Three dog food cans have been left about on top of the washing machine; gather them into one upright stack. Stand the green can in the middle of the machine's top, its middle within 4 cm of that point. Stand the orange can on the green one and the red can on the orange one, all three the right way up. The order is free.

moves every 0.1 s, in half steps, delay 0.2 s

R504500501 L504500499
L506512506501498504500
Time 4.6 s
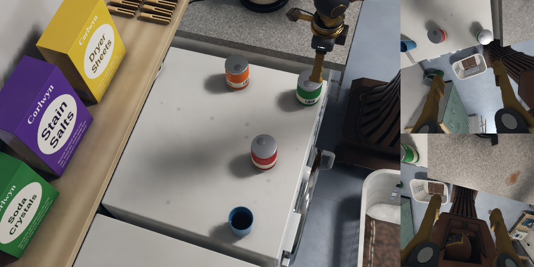C563 R590761517500600501533499594100e635707578 L550753418500600501533500594100e626682437

L510534516501494509500
L516560530503490516500
L522582543504486522500
L526600552504482528500
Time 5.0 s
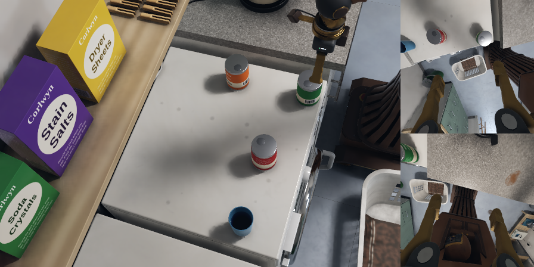C563 R590761517500600500533500594100e635707578 L550758420496600501530500595100e628681438

R505498497 L530610558503480530500
L531616562504478533500
L531618562504478533500
L530620559506478535500
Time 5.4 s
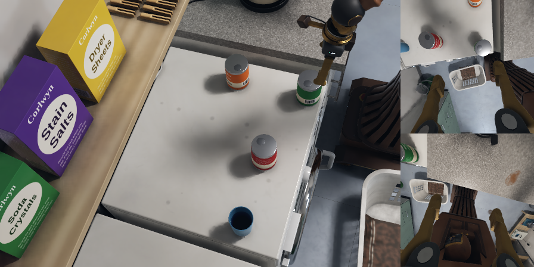C563 R590761517500600500533500594100e635707578 L554775429481598502520502598100e632680441

L528620557504478535500
L525618554504478533500
L519610548505480531500
L511594539504484526500
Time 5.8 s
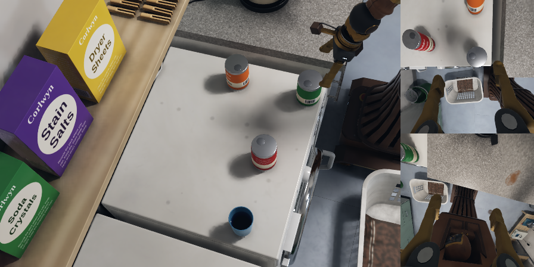C563 R590761517500600500533500594100e635707578 L558792438465594501509502600100e630681441

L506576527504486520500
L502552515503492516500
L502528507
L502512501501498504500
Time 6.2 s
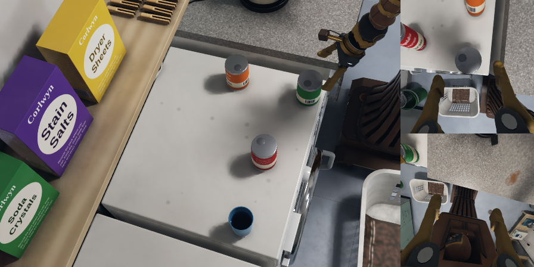C563 R590761517500600500533500594100e635707578 L559808444451587499499500600100e614688434

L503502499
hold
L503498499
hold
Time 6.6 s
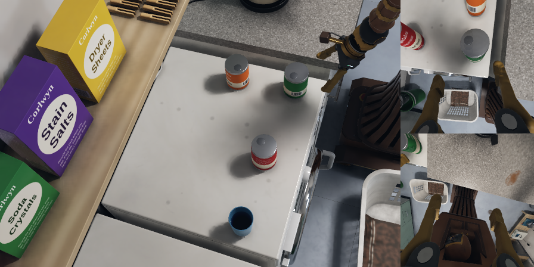C563 R590761517500600500533500594100e635707578 L559810445450587499498500600100e612690433

L497500501500498500500
L476506522499488504500
L452516542500476508500
L428536549498466512500
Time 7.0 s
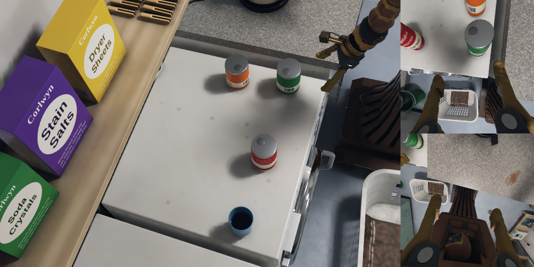C563 R590761517500600500533500594100e635707578 L558810446450586498497500600100e611690435

L419556544498464512500e412582628
L425570525498468512500
L439572506500478508500
L456562493500486506500
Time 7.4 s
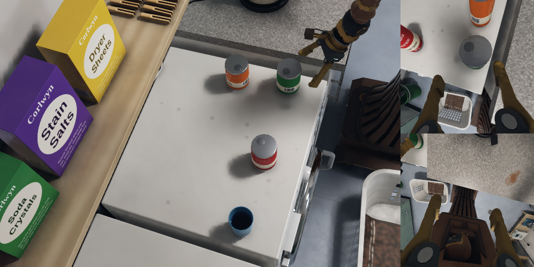C563 R590761517500600500533500594100e635707578 L545818453446583488478501598100e600698452

L470546489
L483528488499498502460
L493516489500498500460
L500504494500500500460
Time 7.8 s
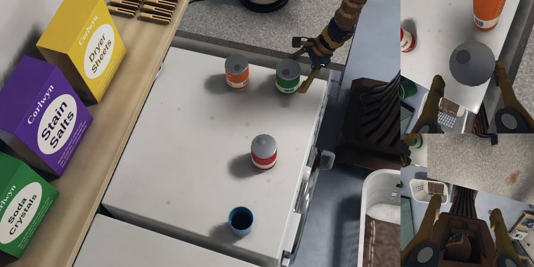C563 R590761517500600500533500594100e635707578 L539826453445582485473500596100e592707454

L504502495500500500460
L504500495498500499460
L504500495498500499490
L503500497500500500490
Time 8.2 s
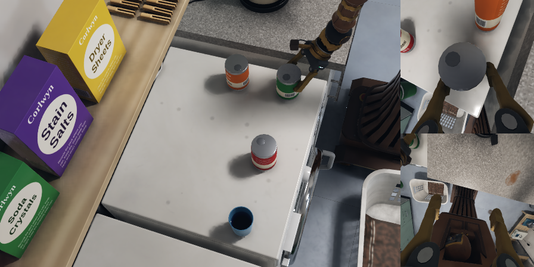C563 R590761517500600500533500594100e635707578 L538827452445582485473500596070e592708453

L504500495500500500490
hold
hold
hold
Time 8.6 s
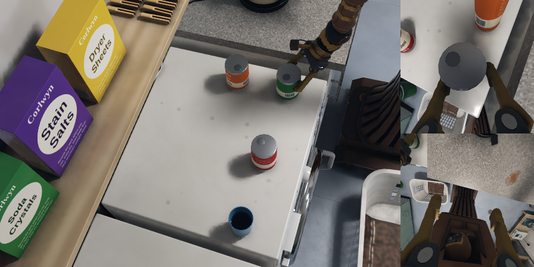C563 R590761517500600500533500594100e635707578 L538827452445582485473500596070e592708453

hold
hold
hold
hold
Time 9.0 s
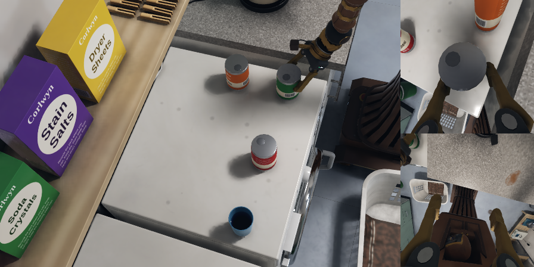C563 R590761517500600500533500594100e635707578 L538827452445582485473500596069e592708453

hold
L506500495
L506498494
hold
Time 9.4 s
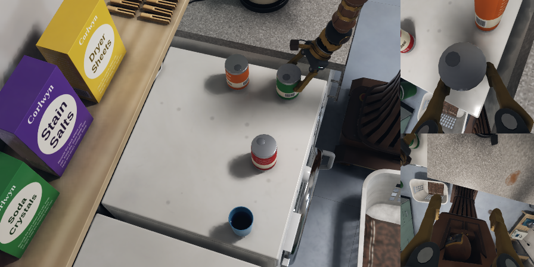C563 R590761517500600500533500594100e635707578 L538827452445582485473500596069e592708453

hold
hold
hold
L499480491
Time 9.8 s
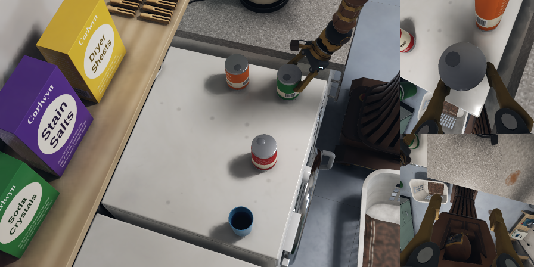C563 R590761517500600500533500594100e635707578 L539827452445582485473500596069e592708453

L490464484
L466450468
L445446454
L421454436
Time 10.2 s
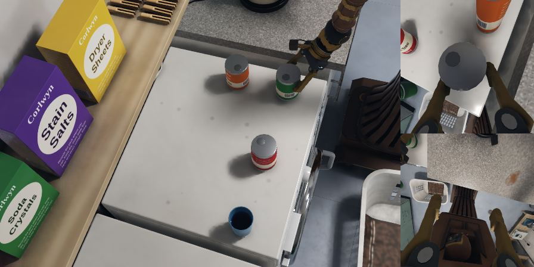C563 R590761517500600500533500594100e635707578 L537823450446582485473500596069e594705452

L404466424
L394478417499498504500
L391488414
L391494412
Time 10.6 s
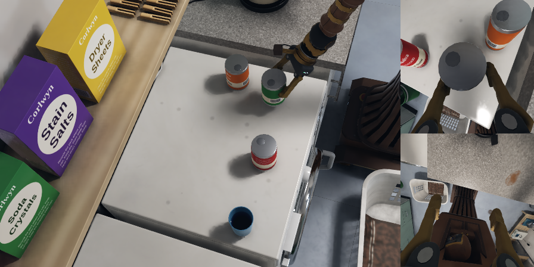C563 R590761517500600500533500594100e635707578 L522818440446583485473500596069e593705449

L391500412
L391502412
L393506412
L400506417
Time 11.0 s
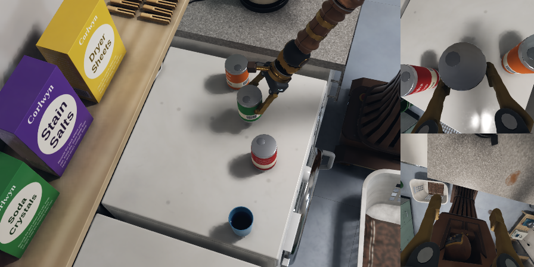C563 R590761517500600500533500594100e635707578 L503818427445582485472499596069e586714445

L411506422
L429502438
L450500453499500502500
L472498470
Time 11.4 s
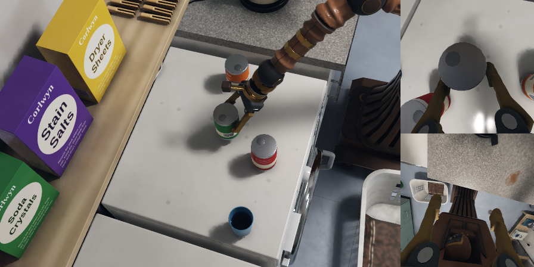C563 R590761517500600500533500594100e635707578 L488820415445582485472500596069e581725442

hold
hold
hold
hold
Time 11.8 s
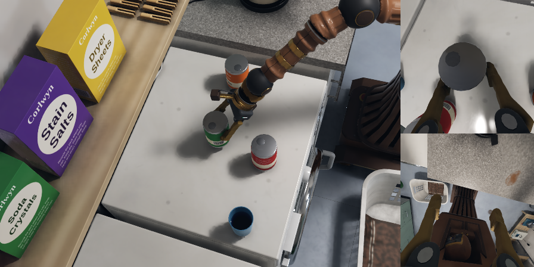C563 R590761517500600500533500594100e635707578 L482821411445582485473500596069e577733439

hold
hold
hold
L506492500
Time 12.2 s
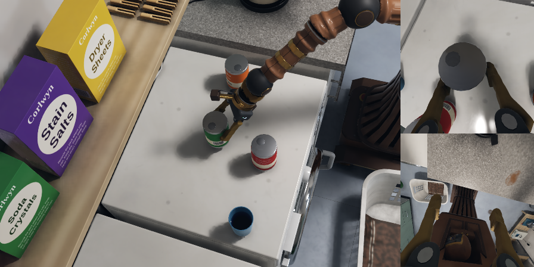C563 R590761517500600500533500594100e635707578 L482821411445582485473500596069e577734439

hold
hold
hold
hold
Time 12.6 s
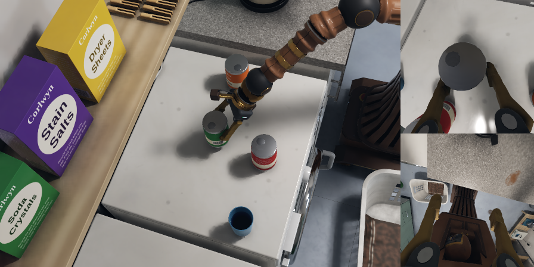C563 R590761517500600500533500594100e635707578 L482821412445582485473500596069e577734439

L508510496
L507526498
L507534498
L508526496
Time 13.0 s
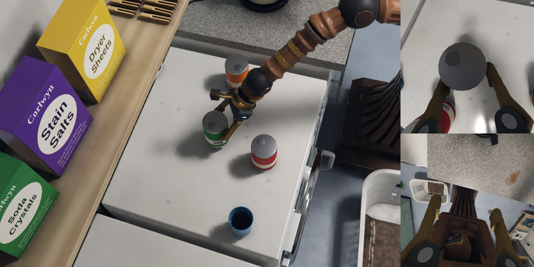C563 R590761517500600500533500594100e635707578 L482821412445582485473500596069e577734440

L508514496
hold
hold
L510494495
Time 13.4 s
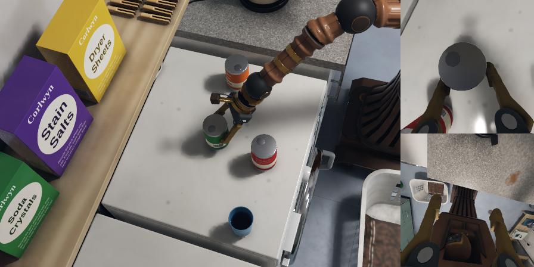C563 R590761517500600500533500594100e635707578 L482827412445582485473500596069e576738439

hold
hold
L508496494500500500530
hold
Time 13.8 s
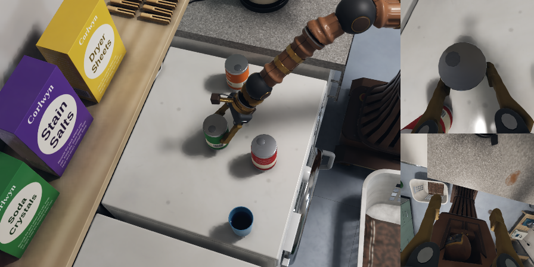C563 R590761517500600500533500594100e635707578 L482827412445582485473500596069e576738439

hold
hold
hold
hold
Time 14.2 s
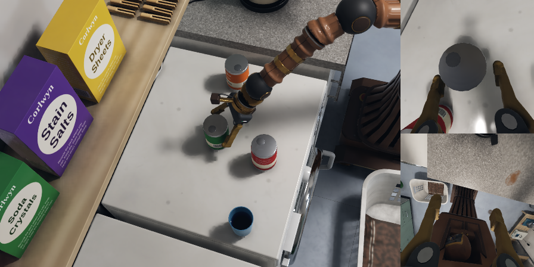C563 R590761517500600500533500594100e635707578 L482827412445582485473500596100e576738439

hold
hold
L529484503
L551470512
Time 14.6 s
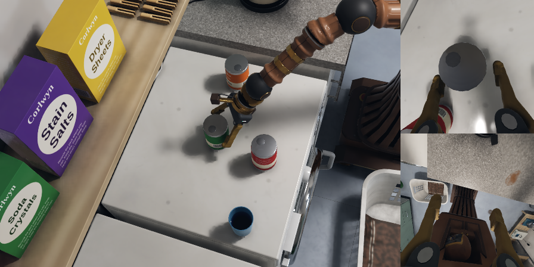C563 R590761517500600500533500594100e635707578 L482827412445582485473500596100e576738439

L570450530499504502500
L579438550500510500500
L576430574500516500500
L567428594500520500500
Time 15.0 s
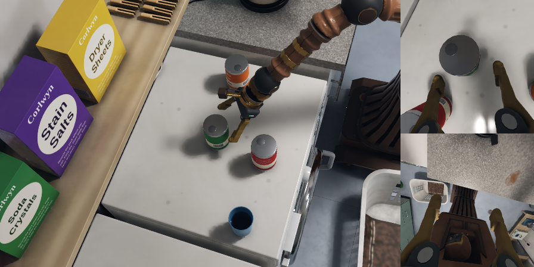C563 R590761517500600500533500594100e635707578 L490821416444582486475500597100e580726439

L557430612500524500500
L552434623498526499500
L546444629498526499500
L540456634500526500500
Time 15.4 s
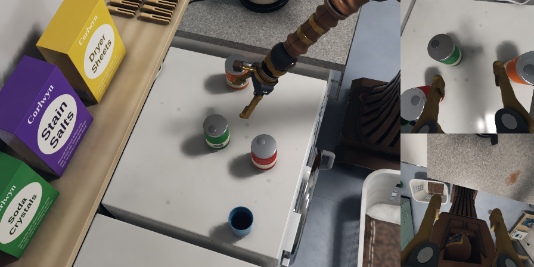C563 R590761517500600500533499594100e635707578 L499811431443582492485499599100e587713441

L531478629501524498500
L525500617501522498500
L516522591501518498500
L510534562500514500500
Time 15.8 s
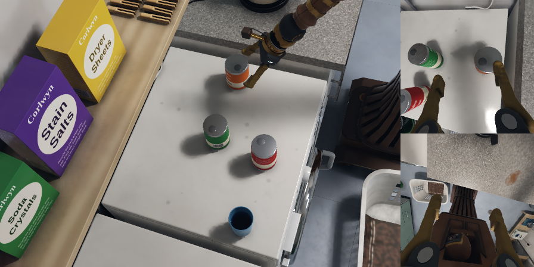C563 R590761517500600500533500594100e635707578 L505805454443582500501500600100e594705453

L504528533
L504516514
hold
hold
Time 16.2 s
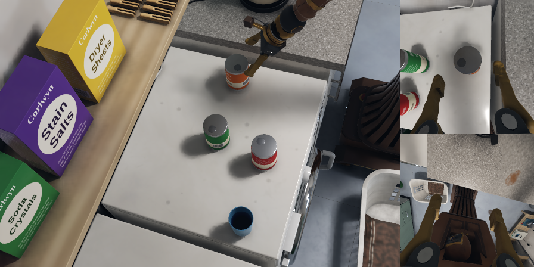C563 R590761517500600500533500594100e635707578 L505810462443582503506500600100e593707455

hold
hold
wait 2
L504498495
hold
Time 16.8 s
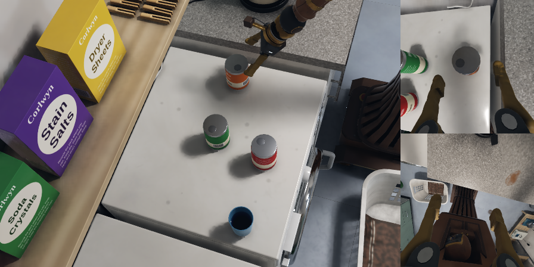C563 R590761517500600500533500594100e635707578 L505810463443582504507500600100e592708455

hold
L487528496
L468556496
L455578497
L451578497
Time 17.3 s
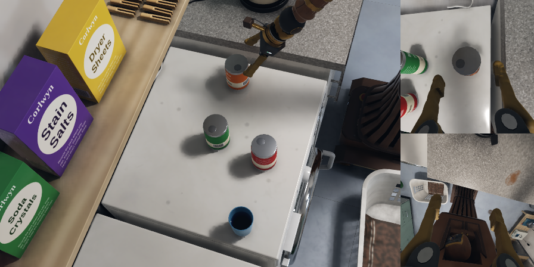C563 R590761517500600500533500594100e635707578 L503813463443582504507500600100e590711455

L461564496
L472548496
L485528495
L493514496
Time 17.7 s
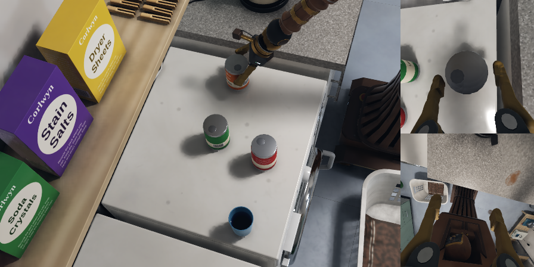C563 R590761517500600500533500594100e635707578 L496825463443582504507500600100e583723456

hold
L504500495500500500460
L506498495500500500460
L504498495500500500460
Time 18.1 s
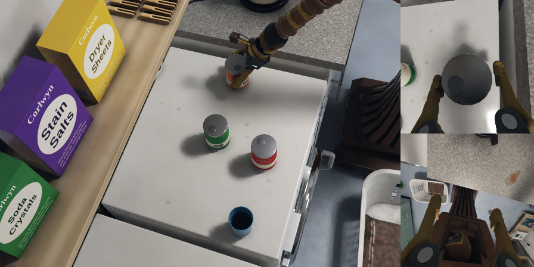C563 R590761517500600500533500594100e635707578 L494827463443582504507500600098e582725456

L504498495500500500460
L504498493500500500490
L504498495500500500490
L504498495500500500490
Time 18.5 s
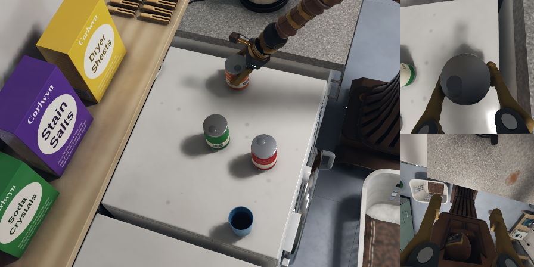C563 R590761517500600500533500594100e635707578 L494827463443582504507500600076e582725456

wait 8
L502480492499498502500
L500458485
L496432472499494502500
L493414456500490500500e509492526
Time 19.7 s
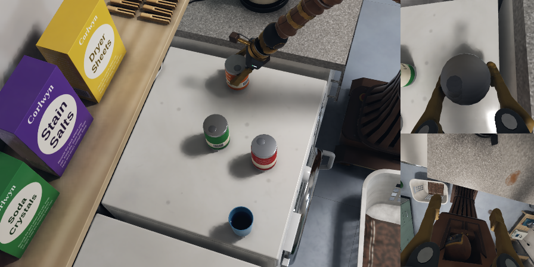C563 R590761517500600500533500594100e635707578 L494826463443582504507500600076e582725456

L488402438500488500500e506494521
L481396421502486501500
L477400407499484502500
L474406396499484502500
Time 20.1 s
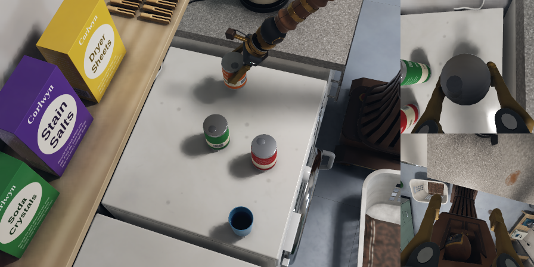C563 R590761517500600500533500594100e635707578 L491812455443582501502500600076e586717456

L472416389499484502500
L469426384500484500500
L469440377500484500500
L470452375500484500500
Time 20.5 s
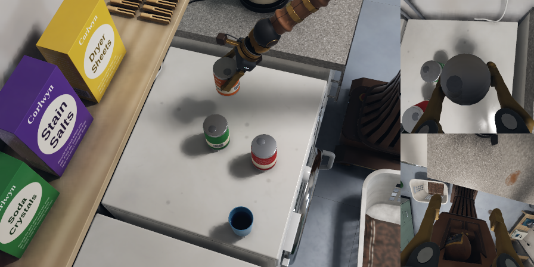C563 R590761517500600500533500594100e635707578 L486798438443582496493500600076e587714451

L472468380499484502500
L476484388499486502500
L482498409499488502500
L488506429499490502500
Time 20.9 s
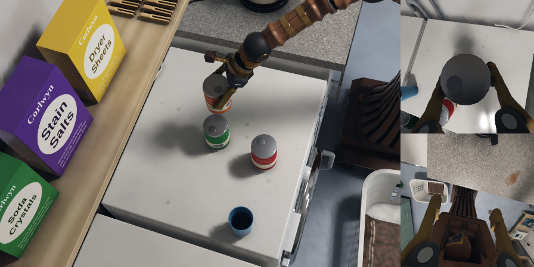C563 R590761517500600500533500594100e635707578 L481793421444583492486500599076e584718444

L497504455
hold
L507496492
hold
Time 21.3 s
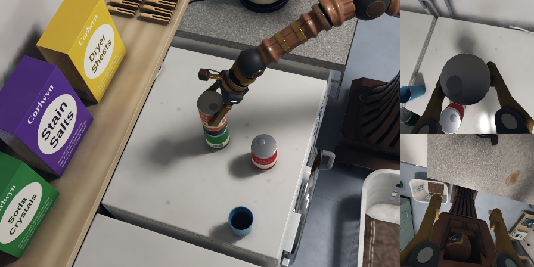C563 R590761517500600500533500594100e635707578 L477794410444582489481500598076e581725437

hold
hold
L510512501
L510528501
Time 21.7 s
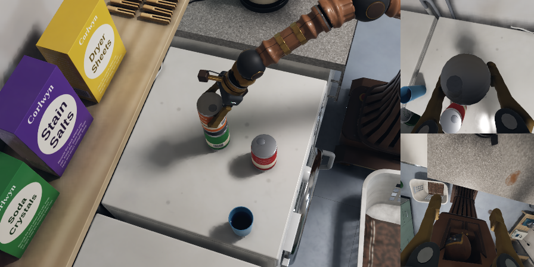C563 R590761517500600500533500594100e635707578 L477794410444582489481500598076e581725437

L510534501
L509528499
hold
L511504499
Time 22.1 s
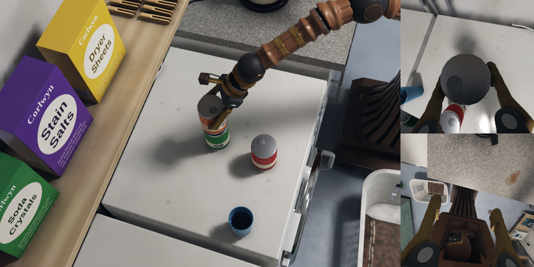C563 R589761517500600500533500594100e635707578 L477800410444582489481500598076e580727437

hold
hold
L509498499500500500524
hold
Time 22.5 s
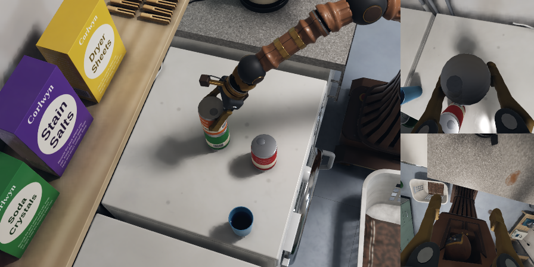C563 R590761517500600500533500594100e635707578 L477801411444582489481500598076e580727437

hold
hold
hold
hold
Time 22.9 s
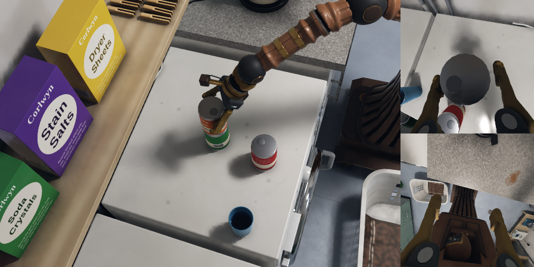C563 R590761517500600500533500594100e635707578 L477801411444582489481500598100e580728437

L531496501
L557494505
L587492504499498502500
L610492496499496504500
L625500482498494506500
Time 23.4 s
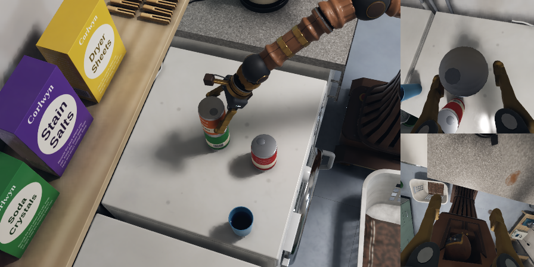C563 R590761517500600500533500594100e635707578 L483800411444582489481500598100e583720437

L632508466498494506500
L635516450498492508500
L632522440498492508500
L620530437498492506500
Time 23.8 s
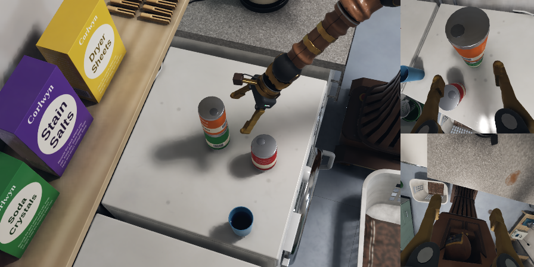C563 R590761517500600500533500594100e635707578 L503801408441580486478500598100e594706429

L606536436498492506500
L580538445e511524430
L557536457499494504500e497532449
L534524473
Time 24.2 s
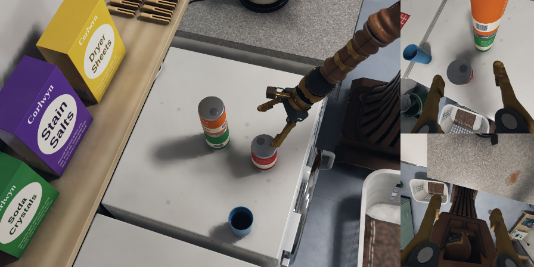C563 R590761517500600500533500594100e635707578 L519807398439577484474500597100e603703411

hold
hold
hold
L506498495
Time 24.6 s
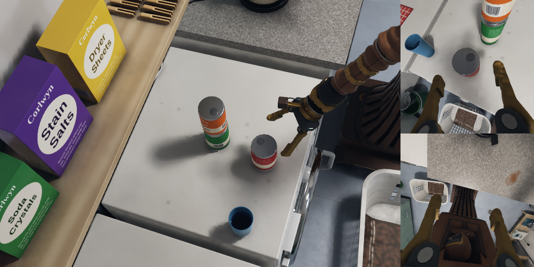C563 R590761517500600500533500594100e635707578 L523810396438577483473500596100e605705405

hold
L494514492
L478540485
L460564479
L453576477
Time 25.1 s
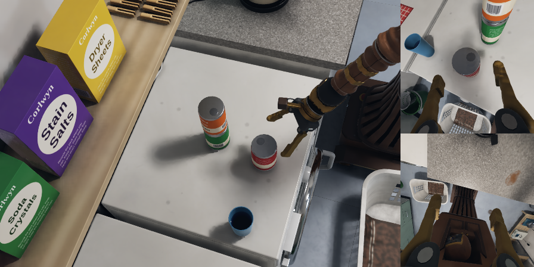C563 R590761517500600500533500594100e635707578 L522812395438577482473500596100e604708405

L456570480
L464556482
L477536487
L488518490
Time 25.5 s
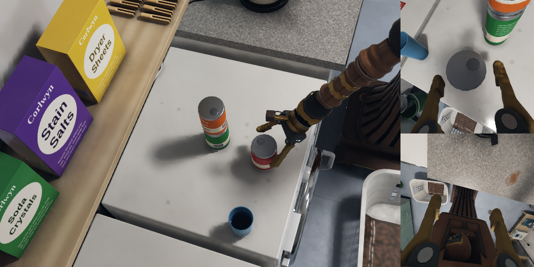C563 R590761517500600500533500594100e635707578 L514824392439577482472500596100e596719403

hold
hold
L506498495500500500460
L506498495500500500460
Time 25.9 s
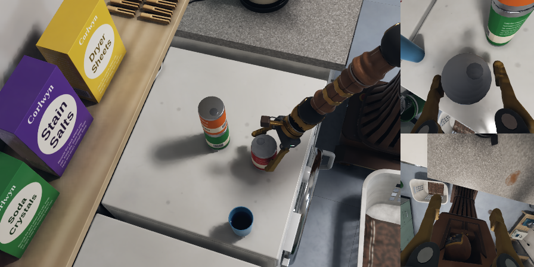C563 R590761517500600500533500594100e635707578 L512827391438577482473500596100e594722403

L506496495500500500460
L505496497500500500460
L506496495499500502490
L506496495499500502490
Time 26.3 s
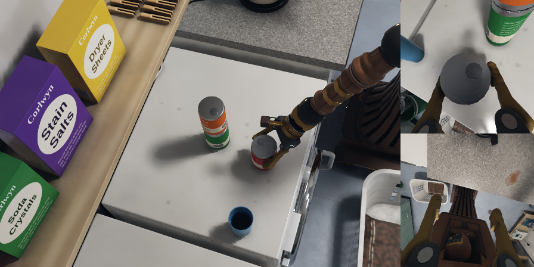C563 R590761517500600500533500594100e635707578 L512827391438577483473500596077e594722402

L506496495500500500490
hold
hold
hold
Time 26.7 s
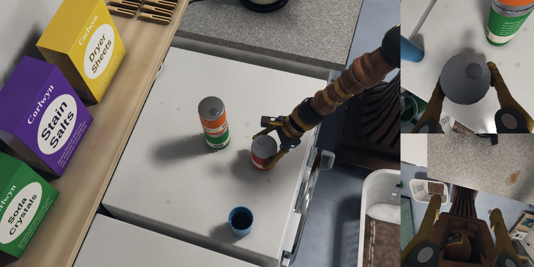C563 R590761517500600500533500594100e635707578 L512827391438577483473500596076e594722402

hold
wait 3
L506494495
L506494494
hold
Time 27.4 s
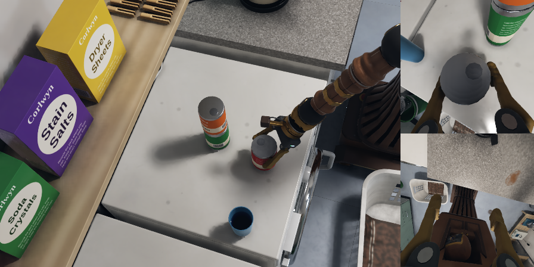C563 R590761517500600500533500594100e635707578 L512827391438577483473500596076e594722402

hold
hold
hold
L505474497
L505450497
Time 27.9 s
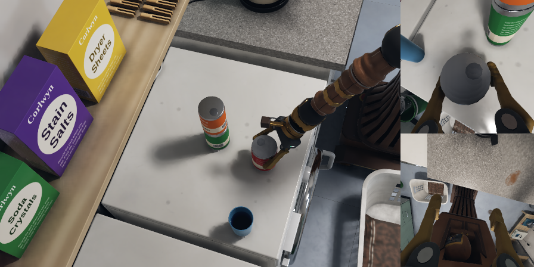C563 R590761517500600500533500594100e635707578 L512827391438577483473500596076e594722402

L505418497
L507394498497502501500
L504374499
L500360500499504502500
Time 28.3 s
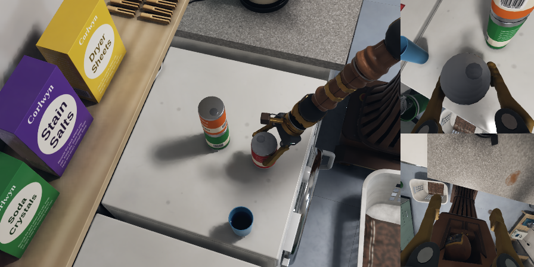C563 R590761517500600500533499594100e635707578 L512818391438577483473500596076e597715405

L495352503500504500500
L490348505500504500500
L480348511
L467352517498504499500
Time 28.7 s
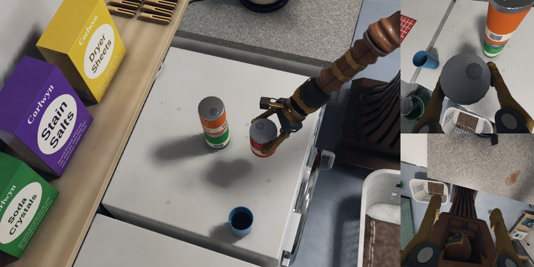C563 R590761517500600500533499594100e635707578 L511799392438577485475499597076e602705411

L449364528499504502500
L432378538499504502500
L414406549499504502500
L399432557
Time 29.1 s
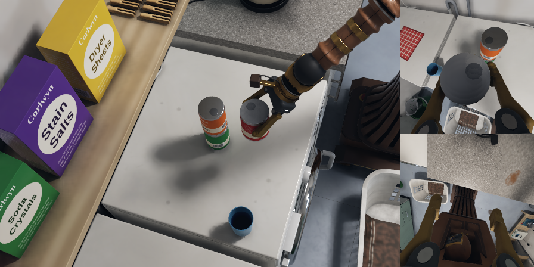C563 R590761517500600500533500594100e635707578 L503775396438577486478499598076e604696427

L396464560499504502500
L403486558499504502500
L422500549
L443504537
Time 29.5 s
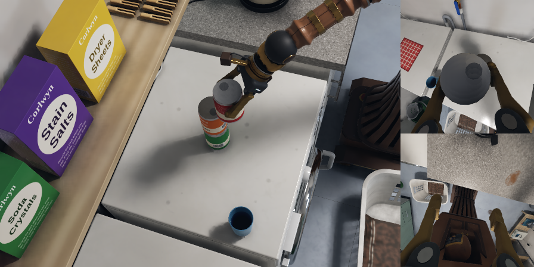C563 R590761517500600500533500594100e635707578 L488767404438577487479500598076e597702435

L468504522499502502500
L489500509
hold
hold
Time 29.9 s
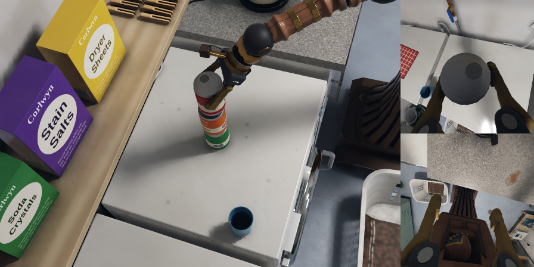C563 R590761517500600500533500594100e635707578 L477768410438577488481500598076e588712438

hold
hold
hold
hold
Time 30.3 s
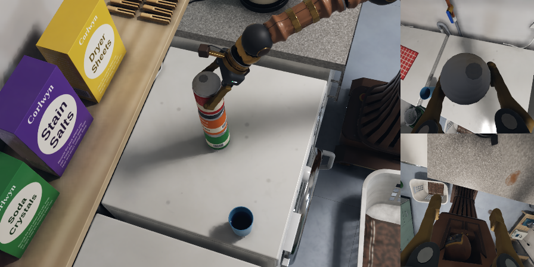C563 R590761517500600500533500594100e635707578 L477768410437577488481500598076e588712438

L508496500
hold
hold
hold
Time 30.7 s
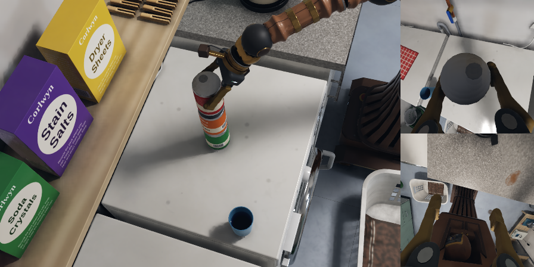C563 R590761517500600500533500594100e635707578 L477768410437577488481500598076e587713438

hold
L510512503
L507528504
L507534504
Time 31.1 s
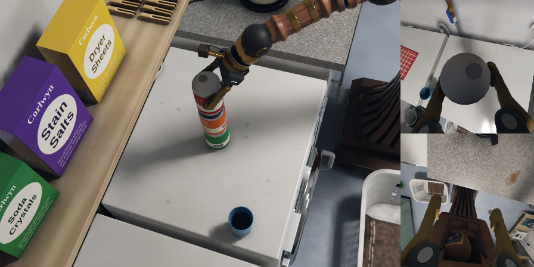C563 R590761517500600500533500594100e635707578 L477768410437577488481500598076e587713438

L508528502
L509516499
hold
hold
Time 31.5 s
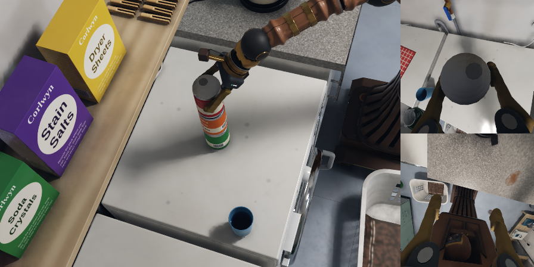C563 R590761517500600500533500594100e635707578 L477774411437577488481500598076e586714438

hold
hold
hold
L509498499500500500524
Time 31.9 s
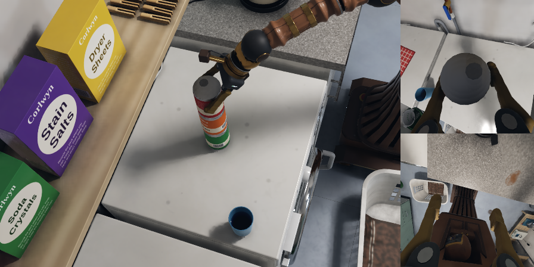C563 R590761517500600500533500594100e635707578 L477774411437577488481500598076e586714438

hold
hold
hold
L518494502e481532515
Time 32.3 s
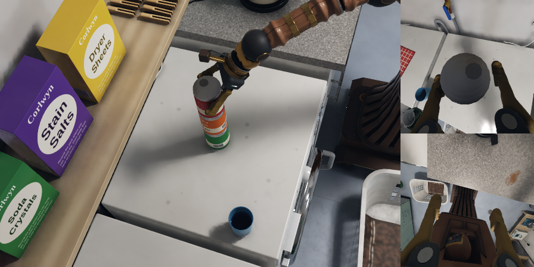C563 R590761517500600500533500594100e635707578 L477774411437577488481500598100e586714438

L540484506e497504522
L567468512e518470529
L591456516e541444531
L608448517e553434533
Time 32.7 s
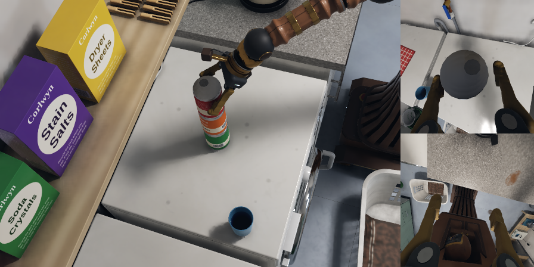C563 R590761517500600500533500594100e635707578 L481773412437577488481500598100e590710440

L612446518e559438533
L604452515e553452531
L586460514e539468529
L562472509e518488524
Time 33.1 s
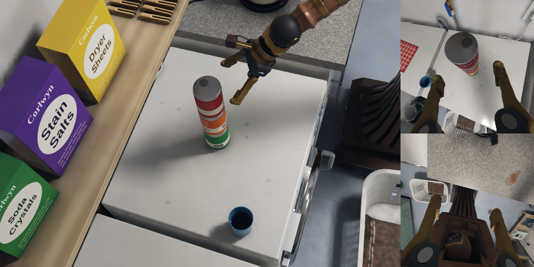C563 R590761517500600500533499594100e635707578 L495766415437576488481500598100e600698442

L537484503e494504519
Le478518516
hold
hold
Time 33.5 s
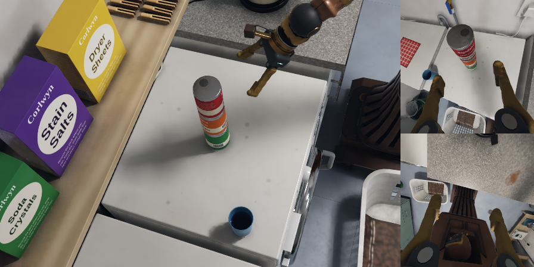C563 R590761517500600500533500594100e635707578 L504761416437577488481500598100e610690444

hold
hold
hold
hold
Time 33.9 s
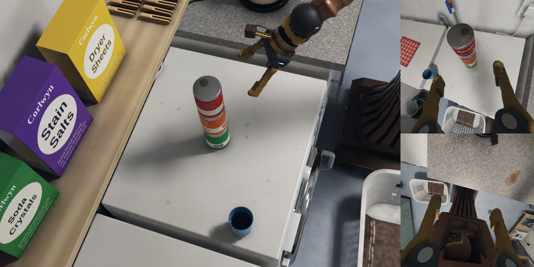C563 R590761517500600500533500594100e635707578 L504761416437577488481500598100e610690444

hold
hold
hold
hold
hold
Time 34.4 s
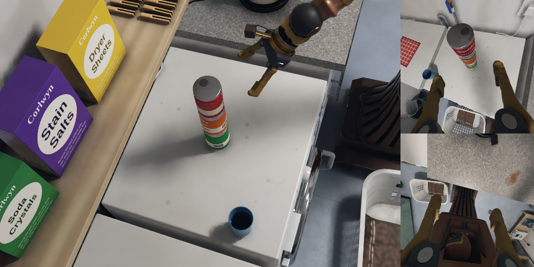C563 R590761517500600500533500594100e635707578 L504761416437577488481500598100e610690444

hold
hold
hold
hold
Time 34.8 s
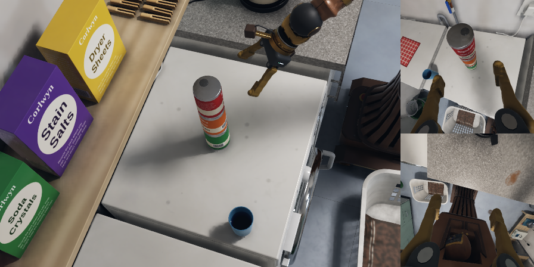C563 R590761517500600500533500594100e635707578 L504761416437577488481500598100e610690444

hold
hold
hold
hold
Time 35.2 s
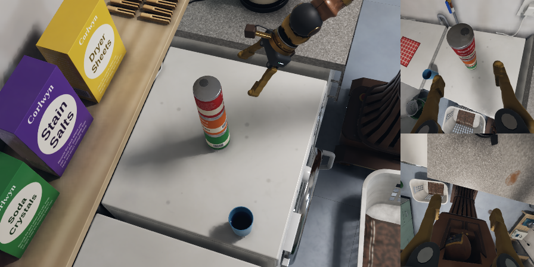C563 R590761517500600500533500594100e635707578 L504761416437577488481500598100e610690444

done
